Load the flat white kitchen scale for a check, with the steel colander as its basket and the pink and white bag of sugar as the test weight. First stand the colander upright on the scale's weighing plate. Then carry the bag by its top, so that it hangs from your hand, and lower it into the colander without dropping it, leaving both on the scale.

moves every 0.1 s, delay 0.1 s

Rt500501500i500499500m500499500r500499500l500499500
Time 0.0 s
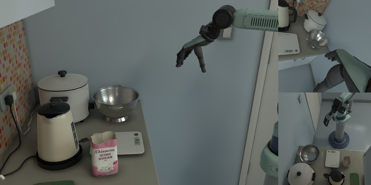C522 R548582518500600500423500564096t515488623i521606624m504606625r487607622l472604602e655533457

R498501501500498501500t500512501i500488501m500488500r500488500l500491505
R494503503501496502500t500512501i500486501l500492504
R488507506502491504500t500514501i500487500m500488500r500489500
R481511509503487505500t500513500i500488500m500488500r500488500l501489503
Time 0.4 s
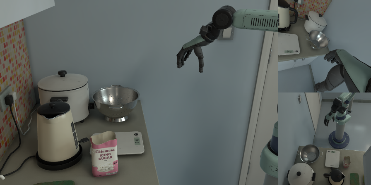C522 R546583518498600501421498561077t515501624i521591625m504594625r488594622l472594607e656532459

R476514512503483507500t500513500i500488500m500488500r500488500l500487502
R472515514504481509500t500512500i500488500m500488500r500489500l500488501
R470517516504480510500t500504500i500495500m500490500r500490500l500493499
R469518517504480511500t500503500i500496500m500495500r500495500l500499499
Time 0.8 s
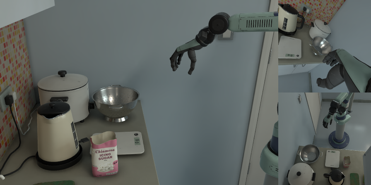C522 R538587523489599504411489543048t515515625i521577625m504579625r488580622l473579610e656527473

R466520519503480512500t500502500m500497500r500496500l500499500
R462522520503481514500t500503500
R458524523503483515500t500503500i500498500m500498500
R453527524503487517500t501509498i500494499m500496499
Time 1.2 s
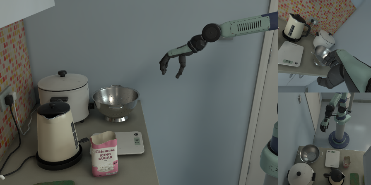C522 R527593528477597503406477525044t515517625i521576625m504576625r488576622l473578610e654524492

R450529525503492518500t500501500i500501500m500499500
R448532525504497518500i500502500m500501500
R451533523504502517500
R456532520504506515500e447511506
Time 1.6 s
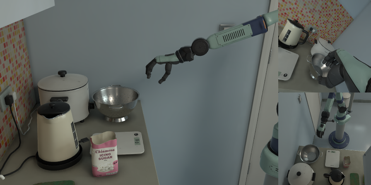C522 R510602536459591504410459516041t515519624i521575625m504575625r488576622l473578610e646528519

R461531518504509514500e448510497
R464533518505512513500e446513495
R466536518506513512500e445517498
R472535515505512509500e451518500
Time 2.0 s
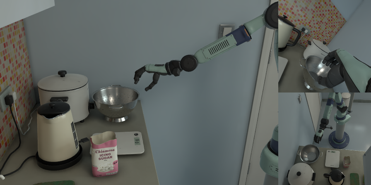C522 R497612542446583512419445521042t515519624i521575625m504576625r488576622l473578610e629532521

R480529511504509507500
R489518506
R495509503501503502500
hold
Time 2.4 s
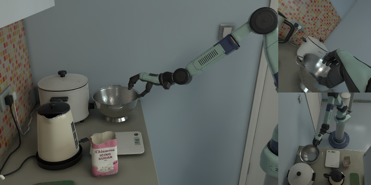C522 R490621546442578521426438526042t515519624i521575625m504576625r488576622l473578610e614537522

hold
hold
hold
R499509500
R498519501
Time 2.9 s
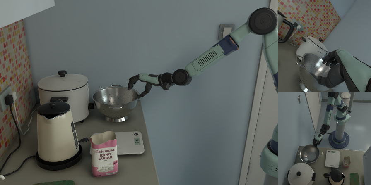C522 R490621546442578521426438527042t515519624i521575625m504576625r488576622l473578610e614537521

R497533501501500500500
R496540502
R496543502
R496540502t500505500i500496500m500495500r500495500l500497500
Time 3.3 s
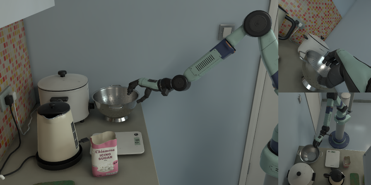C522 R489631547442578522426438526042t515519624i521575625m504576625r488576622l473578610e607543526

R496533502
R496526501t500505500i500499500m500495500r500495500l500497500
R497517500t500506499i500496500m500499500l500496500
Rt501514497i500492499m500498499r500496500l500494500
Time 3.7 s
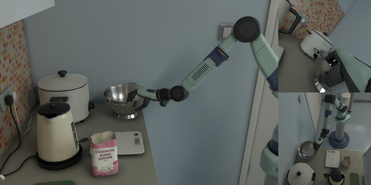C522 R488641547442578522426438526034t515523624i521573625m504571625r488571622l473575610e603547528

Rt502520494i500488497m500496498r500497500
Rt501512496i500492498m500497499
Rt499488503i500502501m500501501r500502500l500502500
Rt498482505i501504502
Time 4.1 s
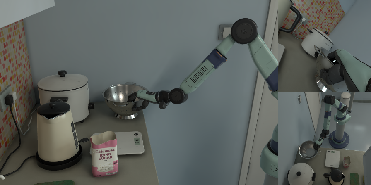C522 R487643547442578522426438527012t517540620i521566624m504567624r488567622l473569610e601548529

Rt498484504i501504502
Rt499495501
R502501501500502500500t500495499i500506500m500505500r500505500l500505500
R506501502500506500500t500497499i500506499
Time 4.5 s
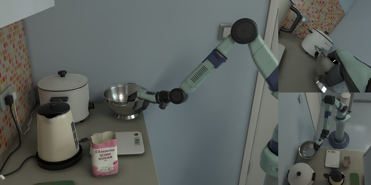C522 R487643547442578522426438527033t515522625i521572626m504569625r488570622l473572610e601548529

R512500503500511500500
R517499505500515500500i500501500
R519499506500517500500i500498500
R517500506501515500500
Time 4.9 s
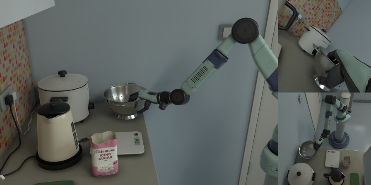C522 R490643548444578527429438534041t515520624i521577625m504574625r488574622l473576610e601547525

R512500504501511500500
R507500502
hold
hold
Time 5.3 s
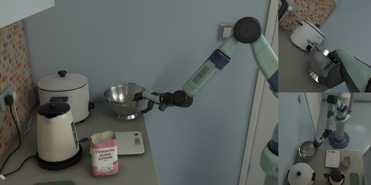C522 R495643550448578535435437543040t515519624i521575625m504574625r488574622l473576610e600545521

hold
Rt500504500i500495500m500495500r500494500l500497500
hold
Rt500504500i500495500m500495500r500494500l500497500
Rt500503500i500495500m500495500r500494500l500496500
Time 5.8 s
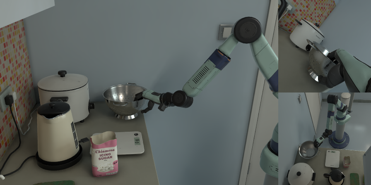C522 R495643550448578535435437543034t515522624i521571625m504570625r488570622l473574610e600545521

Rt500503500i500495500m500495500r500494500l500496500
Rt500503500i499500500m500495500r500494500l500496500
Rt500504500i500501500m500495500r500494500l500495500
Rt500504500m500495500r500494500l500495500
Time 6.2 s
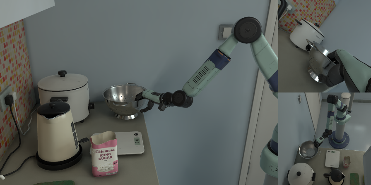C522 R495643550448578535435437543025t515526624i521568625m504564625r488562622l472569610e600545521

Rt500504500m500495500r500494500l500494500
Rt500504500m500495500r500494500l500500499
Rt500504500m500495500r500494500
Rt500504500m500495500r500498499l500502500
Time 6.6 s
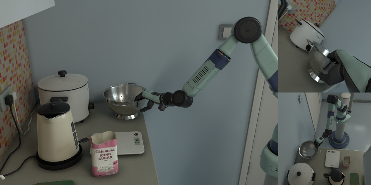C522 R495643550448578535435437543017t515531624i521568626m504558626r487555622l472566609e600545521

Rt500504500m500500499r500499499
Rt500504500m500501499
Rt500504500
Rt500504500
Rt500504500
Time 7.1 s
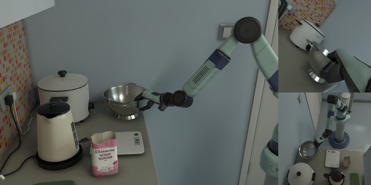C522 R495643550448578535435437543011t515537624i521568626m504557625r487555622l472567609e600545521

Rt500504500
Rt500504500
Rt500501500i500498500r500502499l500499500
Rt501509496i500492498m500496499
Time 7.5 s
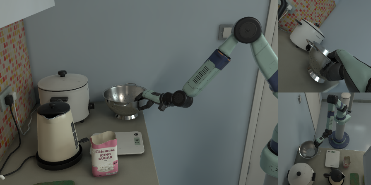C522 R495643550448578535435437543007t515541624i521568626m504557625r487555622l472567609e600545521

Rt502519492i499487497m500493498r500500499l501498500
Rt503525488i499486496m500491497r501497499l501498499
Rt502523489i499490497m501492496l500497499
Rm501491496
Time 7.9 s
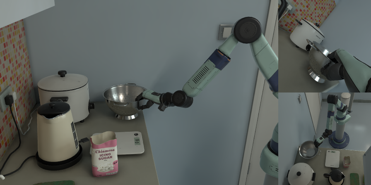C522 R495643550448578535435438543000t516546623i521561624m503556625r488555621l473565609e600545521

hold
Ri500490497
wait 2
R500493500
R500486500
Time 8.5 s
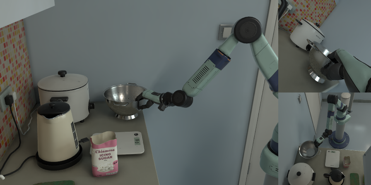C522 R495643550449578535434438543000t516546623i521561624m504555625r488555621l472564609e600545520

R500475500
R500468500
R500468500
R501473500
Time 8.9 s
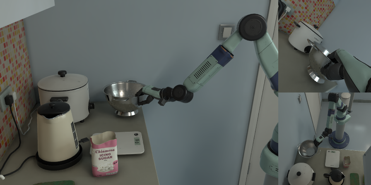C522 R495636550449579534434438544000t516545623i521561624m504555625r488555621l472563609e604542519

hold
R500491500
hold
hold
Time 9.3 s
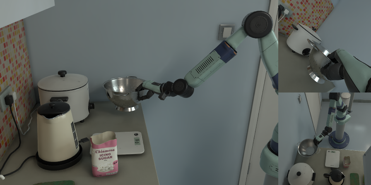C522 R495631550449579534434438544000t516545623i521561624m504555625r488555621l472563609e608539517

hold
Rt500522489i500491497m501491495
R501499496502499502500
R501499490502495501500
R501498481502490501500
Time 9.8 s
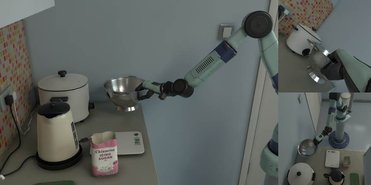C522 R495631550448578534435438543000t516545623i521561624m505555625r488554621l472563609e608539516

R501498472502484501500
R501497464502480501500e513497512
R501498459502477501500
R501498458502476501500
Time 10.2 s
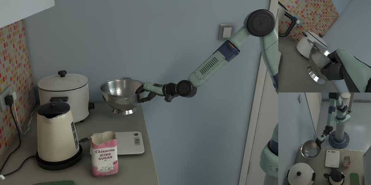C522 R495631540443578526428437530000t516545623i521561624m505555625r488554621l472563609e610538518

R501498458502475501500
R500498458501475501500
R500498458501475501500
R500498457501475501500
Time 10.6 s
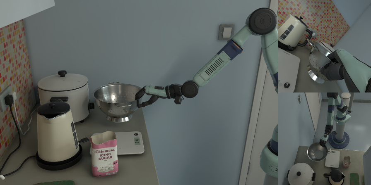C522 R495630524438578509423437506000t516545623i521561624m505555625r488554621l472563609e615538525

R500498456501475501500
R500500455501475501500
R500503452501477501500
R500507454501481501500t499522489i500492498m500490494
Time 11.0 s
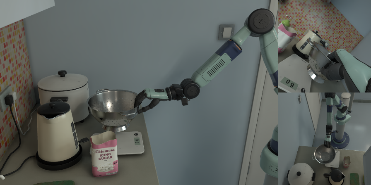C522 R495630509438578493424437484000t516545623i521561624m505555625r488554621l472563609e615541532

R500509461501487501500
R499509473
hold
hold
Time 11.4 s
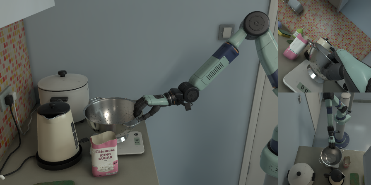C522 R495633499439578486426438475000t516545623i521561624m504555625r488555621l472563609e613543534

R500500499499500502500
hold
hold
hold
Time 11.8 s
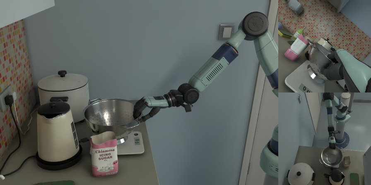C522 R495634498439578486426437475000t516545623i521561624m504555625r488554621l472563609e612544534

R502502504498498501500
R503505508496497500500t498521489e503512524
R503510509495496500500e501516527
R502513506e497515522
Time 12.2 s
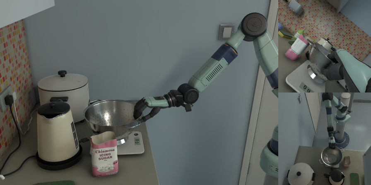C522 R496635499440578483426437475000t516545623i521561624m504555625r488554621l472563609e612545537

R501513503
R501510501
R501506500
hold
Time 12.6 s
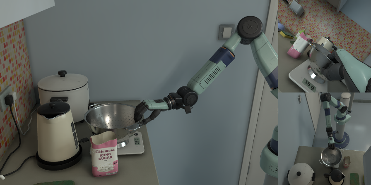C522 R496639500440577480427437475000t516545623i521561624m504555625r488554621l472563609e610550542

R500501500
hold
hold
R500501500500500500500t499511496i500496499m500495497
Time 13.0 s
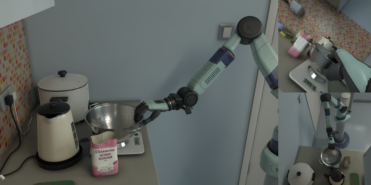C522 R496639500440577480427437475000t516545623i521561624m504555625r488554621l472563609e610550542

Rt499500500i500499500m500499500r500499500
Rt500498500i500502500m500502500r500502500l500502500
Rt500497500i500504500m500504500r500504500l500504500
Rr500504500l500504500
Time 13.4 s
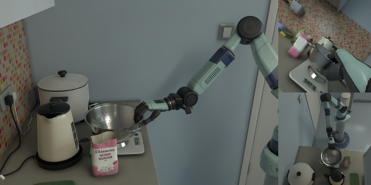C522 R496639500440578480426437475003t516543623i521564625m504558625r488556621l472565609e610550542

hold
Rl500499500
Rl500495500
Rt500483500i500513500m500512500r500513500l500507500
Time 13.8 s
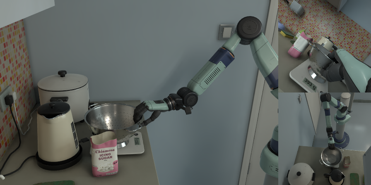C522 R496639500440577480427437475006t515541623i521566625m504559625r488559621l472567609e610550542

R501500501t500478501i500520500m500513500l500510501
Rt500480501i500514501m500514500l501513500
Ri500502500r500508500l500507500
Ri500494500l500503500
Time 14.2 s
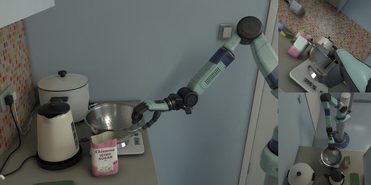C522 R497639500440577480427437475043t515520624i521583625m504574625r488571621l473577609e610550543

Ri500494500
Rt500499500
hold
R500499500t500494500i500505500m501506500r500506501l500506500
R502491500t500482500i500517500m501518500r500517501l500516498
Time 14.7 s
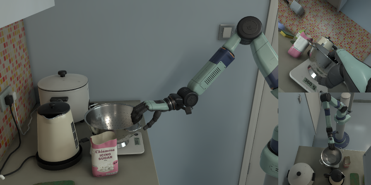C522 R497639500440577480427437475044t515518624i521577625m504576625r488577621l472579609e610550543

R504481501t500476500i500524500m500526500r500526501l500523493
R506465502500500499500t500479499i500520499m500522500r500522499
R506453502500501498500t500486498i500510499m500513500r500513499l500508496
R502444495501501495500i500505499l499505497
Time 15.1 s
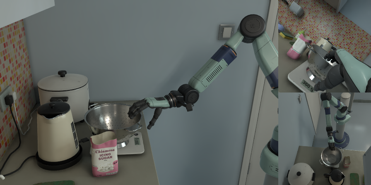C522 R498634500440577480427437475092t515494625i521601625m504601626r488602622l473600605e614547541

R494443487502503491500
R482453473504504486500
R471467460505505483500
R464481450505504480500
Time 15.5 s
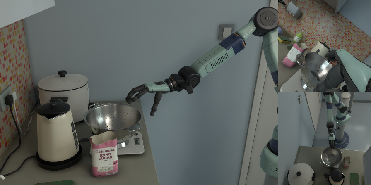C522 R496616496448584484419446476096t515488623i521606624m504606626r488607622l473602604e622538532

R460490446505503480500
R459495446505503479500
R458498445506502480500
R458500445506501480500e438531470
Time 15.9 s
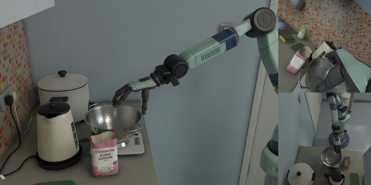C522 R485613481466593489409464477096t515488623i521606624m504606626r488607622l473602604e611540525

R458503446506500480500e435539468
R461510450506500482500e436545465
R465516454505499484500
R474519465504499488500
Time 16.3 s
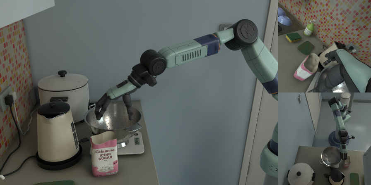C522 R472613464488599496404487476096t515488623i521606624m504606626r488607622l473602604e591551515

R482518475502500492500
R490512487
R495507494501500499500
hold
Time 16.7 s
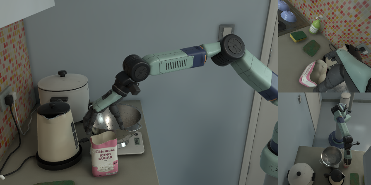C522 R466619454500600499403500475096t515488623i521606624m504606626r488607622l473602604e579563505

hold
hold
R500508501
R500517501500501500500
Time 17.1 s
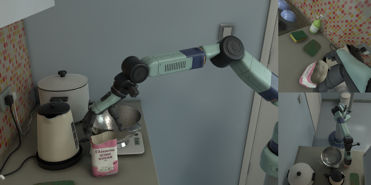C522 R465620454500600500403500475096t515488623i521606624m504606626r488607622l473602604e578563504

R500529501
R500535500t500504501r500497500l499501500
R500534500t500503501i500497501m500497500
R500528500
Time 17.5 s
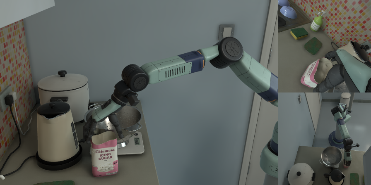C522 R465629454500600500403500476096t515490624i521605624m504606626r488605622l472602604e577564505

R500518500
hold
Ri500495502
Rt500506502i500496502r500496500l500497501
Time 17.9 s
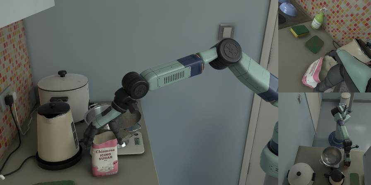C522 R465634454499600500403499476096t515489623i521607624m504603626r488604622l472602603e576566505

Rt500514503i500492502m500497500
Rt500521504i499489503m500495500l500498501
R500501500t500526504i499486504m500494501
R500497500t500518503i499490503m500497500
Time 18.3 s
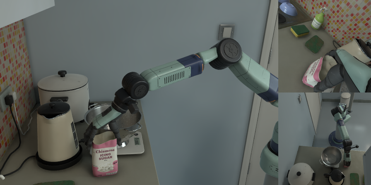C522 R465634454499600500403499476092t515496625i521606624m504600626r488600622l472600605e576566505

R500495500t500528502i499481504m500495500r500495501
Rt501531502i499478505m500495500
Rt501531501i499477505m500495500
Ri500479504
Ri500481504m500495500r500497500
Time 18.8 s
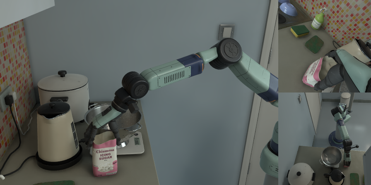C522 R465633454499600500403499476087t515499626i521605624m504597626r488598622l472599605e577565505

hold
Ri499480504
Ri499479504r500499500
R500496500m500497500r500501500
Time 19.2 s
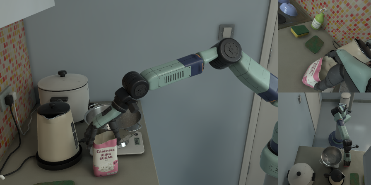C522 R465633454499600500403499476087t515499625i522604625m504597626r488597622l472599605e577565505

R500490500i499482504
R500482500r500499500
R500471500i499480504r500498500
R500464500
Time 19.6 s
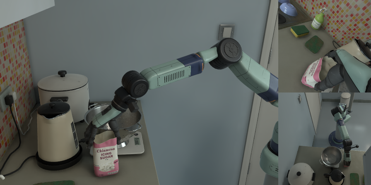C522 R465632454500600500403500476086t515499625i522603625m504596626r488598622l472599605e577565505

R500464501t501532499i499482502m500490500r500495500l500497502
R501470500m500492500
R500487500t501515496i500496498m500494499r500497500l500495502
Rt502531485i500474490m500471496r500497500l501487503
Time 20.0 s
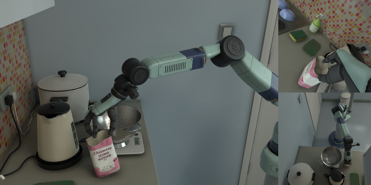C522 R465620454499600500403499476040t516528626i520578629m504589626r488594622l472597606e578563504

Rt499497500i501495497m500482500r500500499l500480503
Rt498492503i501520498m500496500r500496500l500491501
Ri501516502m500497501r500496500l500495500
R500500500t499497501i500493499m500496500r500495500l500496500
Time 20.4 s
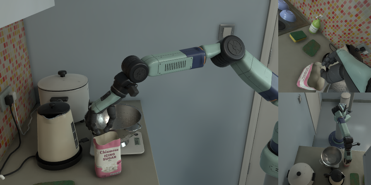C522 R465619454500600500403500476021t516536623i521573626m504571625r488591622l472580609e578563503

Rt500502500i500496499m500495500r500496500
Ri500494500m500495500r500495500l500495500
Ri500495500m500495500r500495500l500495500
Rt500502500i500495500m500495500r500495500l500495500
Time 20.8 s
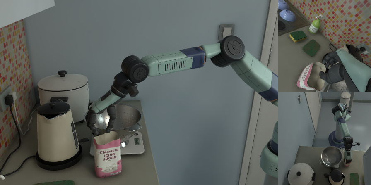C522 R465619454500600500403500476020t515535624i521573626m504565625r488584622l472575609e578563503

Ri500494500m500495500r499495500l500495500
Rt500502500i500495500m500495500r499495500l500495500
Rt500497500i500495500m500495500r500495500l500495500
Ri500494500m500495500r500495500l500495500
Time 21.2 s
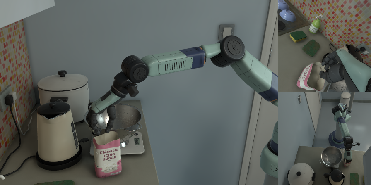C522 R465619454500600500403500476012t515536624i521566626m504560625r487579622l472569609e578563503

Ri500495500m500495500r500495500l500495500
Rt500498500i500494500m500495500r500495500l500495500
Ri500494500m500495500r500495500l500495500
Rt500499500i500494500r500495500l500495500
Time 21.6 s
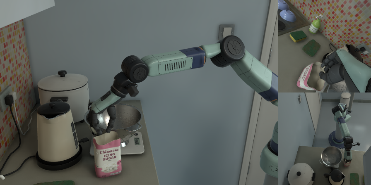C522 R465619454500600500403500476008t515533624i521559626m504553626r487571622l472562609e578563503

Ri500494500r500495500l500494500
Rt500504499i500497499m500498499r500490500l500494500
R500500500500499500500t501509498i499496498r500488500l500496500
R500500500500497501500t500498501i500509501m499511502r500501502l498507502
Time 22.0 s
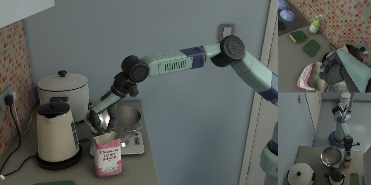C522 R465619454500600500403500476002t515534624i521552625m504549625r487562622l472555609e578563503

R501500500501493502500t500476503i500529503m499526503r500521502l497525502
R502500500502488503500t500464501i500534502m500535501r500528500l499535498
R502500500503483504500t500471499i500530498m500532498r500526498l501525497
R502500500503479505500l502516496
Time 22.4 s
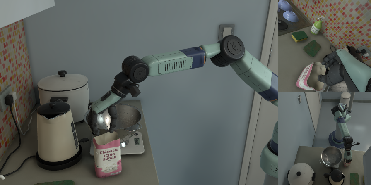C522 R465619454498600501405498467056t516510626i521582627m504580627r487583623l470584610e578563506

R502500500503478505500r500508499l502507498
R502500500503477506500i500502500l501504499
R502500500503477506500l501502499
R502501500503477506500
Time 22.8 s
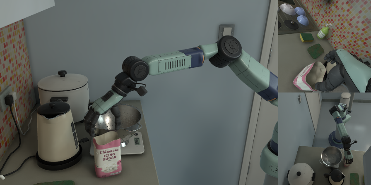C522 R466619454491600504417494445078t515500624i521593625m504593625r487594622l472594607e578566512

R503500500504477505500
R503500500504477505500
R502500501504477505500
R502501500503477505500
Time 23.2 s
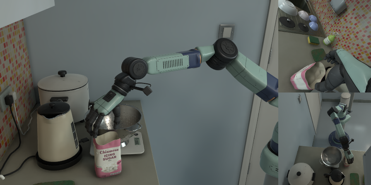C522 R466619454484599505434493425078t515500624i521593626m504593625r487594622l473593608e576570517

R502501501503477505500
R503501501503477506500
R503501500503477506500
R502500500503478506500
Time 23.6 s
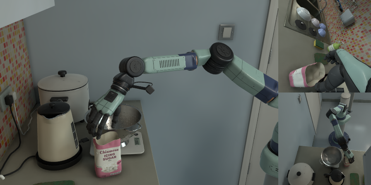C522 R467620454476597503457492410078t515500624i521593626m504593625r487594622l473592608e574576520

R502501501504478505500
R502500501504477505500e490519499
R502501501504477505500
R502500501503477505500
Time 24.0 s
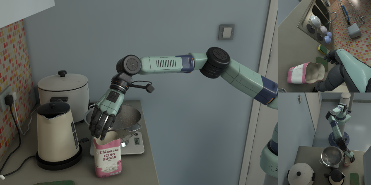C522 R467620454470596501478494403078t515500624i521593626m504593625r487594622l473592608e572579521

R502501501503477505500
R502501500503477505500
R502501500504477505500
R502500501504478505500
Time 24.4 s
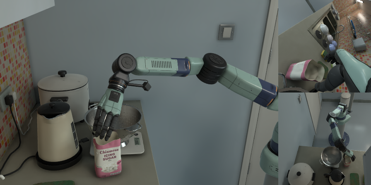C522 R468620454465594495504497400078t515500624i521593626m504593625r487594622l473592608e569585518

R502501500504480505500
R502500501503484504500
R502500500502488503500
hold
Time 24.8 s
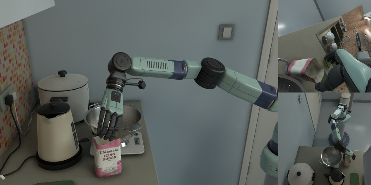C522 R468620454461592491527502404078t515500624i521593626m504593625r487594622l473592608e566588513

hold
R500501500
hold
hold
R500502500
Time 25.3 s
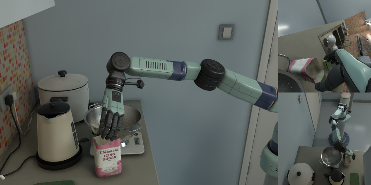C522 R468620454461591489533503406078t515500624i521593626m504593625r487594622l473592608e566589511

R499510501
R498520501
R498530501
R499535500t500504500i500497500m500497500r500496500l499500500
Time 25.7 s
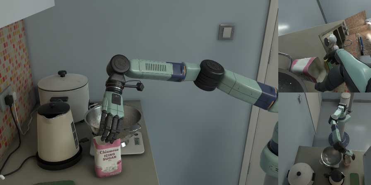C522 R468625454461591489533503406078t515500624i521593626m504593625r487594622l473592608e565590513

R500533500t500508501m500498500
R500529500t500503500m500497500l499500500
R500518500
R500509500
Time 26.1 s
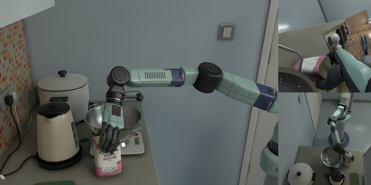C522 R468634454461591489533503406070t515505624i521590626m504590625r487590622l473590609e565593516

hold
hold
hold
Rt500506500i500496500m500495500r500496500l500496500
Rl500496500
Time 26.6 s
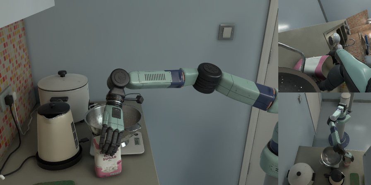C522 R468635454461591489533503406069t515505624i521589626m504589625r487589622l473588609e565594517

Rt500506500i500496500m500495500r500496500l499498500
Rt500500501i500495500m500495500r500496500l499502499
Rt500499500m500495500r500495500
Ri500495500m501500500r500495500l499507498
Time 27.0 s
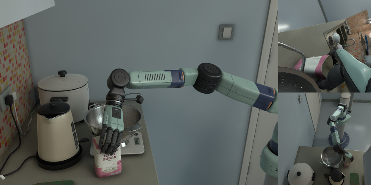C522 R468635454461591489533503406062t515507625i521584625m504584625r487584622l473583611e565594517

Rt500501500i500499500m501500500r500495500l499508498
Rt501515500i500494500m500497500r500499499l499506498
Rt502528497i500488499m500492499r500497499
Rt502536493i500483497m500490498r501495499l500499500
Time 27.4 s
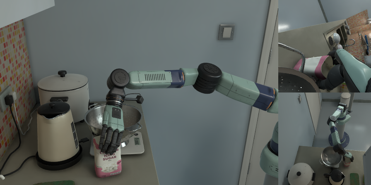C522 R468635454461591489533503406059t515508625i521582626m504583625r487582622l473589609e565594517

Rt502533494i499482498l500497501
Rt502535492i499479496m500487497
Rr500494500
Ri500480497
Rm500488498
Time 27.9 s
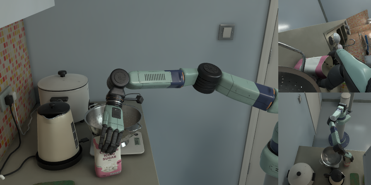C522 R468635455461591489533503406054t515511624i521580625m504581625r487581622l473586610e565594517

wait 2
R500493500
R500486500
R500475500
R500466499
R501463499
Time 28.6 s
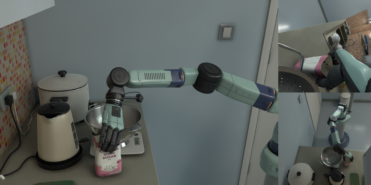C522 R468632455461591489533503406054t518512625i521581626m504581625r487580622l473586610e565592515

R501468500
R501479501t498534492r500495499l500501500e500497494
Re499501497
hold
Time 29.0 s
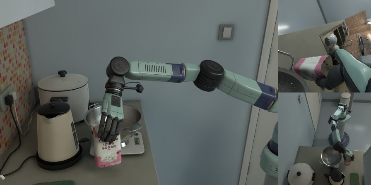C522 R468623454461591489533503406054t518512625i521581626m504581625r487580622l473587610e565590512

Rt497534492l500501500
hold
R501497500
hold
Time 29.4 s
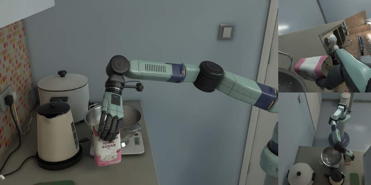C522 R468623454461591489533503406054t517511625i521581626m504581625r487580622l473588610e565591512

hold
R504487500500502500500
R507475500500505500500
R513457499500510500500
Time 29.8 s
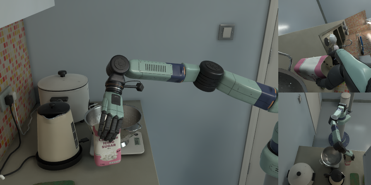C522 R469621454461591490531503405054t517511625i521581626m504581626r487580622l473588610e566589513

R516444501500513500500t496534492m501488497
R518437508500517500500
R516436518500520500500
R510447535500523500500
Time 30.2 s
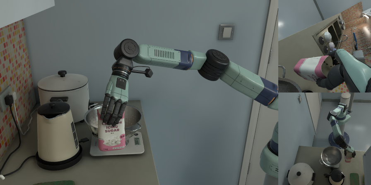C522 R474603457460591497515503401054t515511625i521581626m505581625r487581622l473588610e573576519

R503461550500524500500
R496478562501523500500
R491489567501522500500
R489499568501521500500
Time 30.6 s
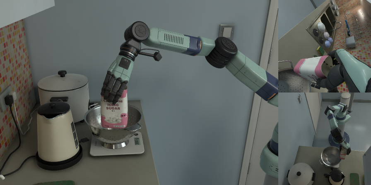C522 R473594475461592508488504401054t515511625i521580626m505581625r487581622l473588610e581568527

R489507567500520500500e513499526
R491521558500517500500
R492535546500514500500
R496546529500509500500
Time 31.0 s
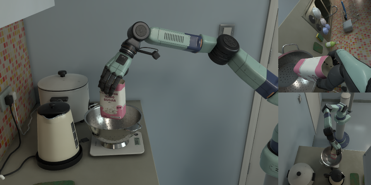C522 R470598493463592515470504405054t514511624i521580626m505581625r487581622l473588610e584568534

R498551515
R500545506
R501536501
R501519500
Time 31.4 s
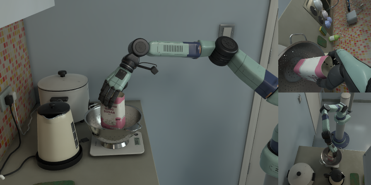C522 R469614499464592518464504407054t514511624i521580626m505581625r487581622l473588610e586571541

R501508500t500534492
hold
hold
hold
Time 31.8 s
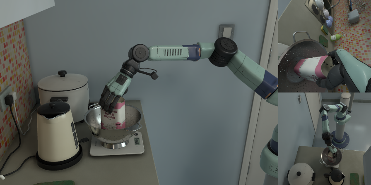C522 R469618499464592518464504407054t515511624i521580626m505581625r487581622l473588610e586573542

R502504499
R502510499501500499500
R503515500
R502514500
R502511500
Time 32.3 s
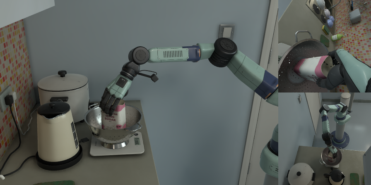C522 R469622499465592518464505407054t515511624i521580626m505581625r487581622l473588610e586573543

R501508500
R501504500
hold
hold
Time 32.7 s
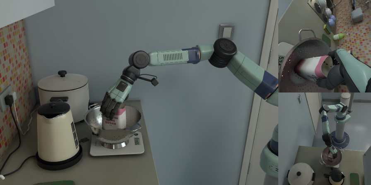C522 R470625499465592518464505407054t515511624i521580626m505580625r487581622l473588610e586574544

R500502500t499527495i499485498m500491498r501496500
R500501500t500509500i500495500m500497500r500499500
Rt500499500i500501500m500501500r500501500e499503502
Rt500498500i500503500m500504500r500504500l500503499
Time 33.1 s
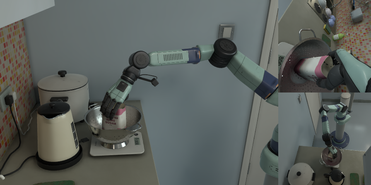C522 R470625499464592518464504407056t515510625i521580626m505580625r488581622l473588610e586574544

Rt500497500i500505500m500505500r500506500l500505498
Rt500487499i500517500m500516500r500515500l500511496
Rt500476496i500522498m500522499r500522500l499514494
Rt500482497i500516498m500518499r500517500
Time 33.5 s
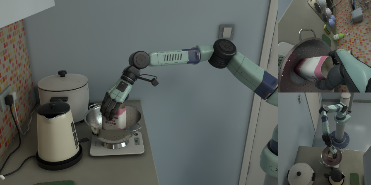C522 R470625499465592518464505407079t515499624i521594626m505593626r487593622l473594607e586575544

R500495500t500492499i500508499r500510499l499507496
R500487500t500501501l500503498
R500473500r500501500
R500459500l499503498
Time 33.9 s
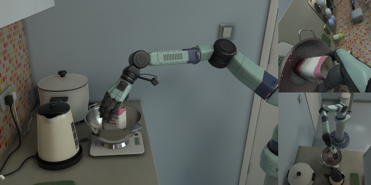C522 R470623499465592518464505407096t515486623i521605624m504606625r487607621l473601604e586574543

R504448500
R509441499
R518442499
R525446498
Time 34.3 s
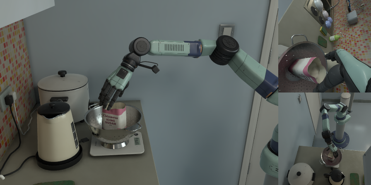C522 R471609499465592518464505407096t515487623i521604625m505606625r487607622l473601604e587569541

R527455499e522477503
R524467499
R517479500
hold
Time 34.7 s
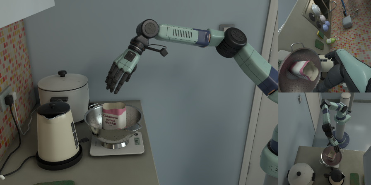C522 R479593498464592518464505407096t515487623i521604625m505606625r487607622l473601604e594561540

R504495500
hold
hold
hold
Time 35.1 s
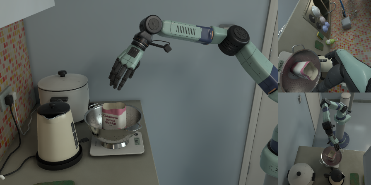C522 R481591499465592518464505407096t515487623i521604625m505606625r487607622l473601604e596560541

hold
hold
hold
hold
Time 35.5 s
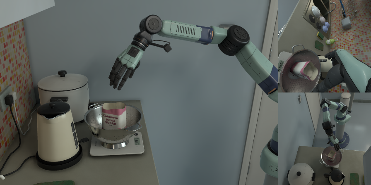C522 R481591498465592518464505407096t515487623i521604625m505606625r487607622l473601604e596560541

hold
hold
hold
hold
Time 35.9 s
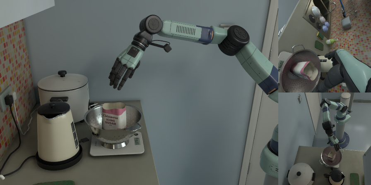C522 R481591498465592518464505407096t515487623i521604625m505606625r487607622l473601604e596560541

done
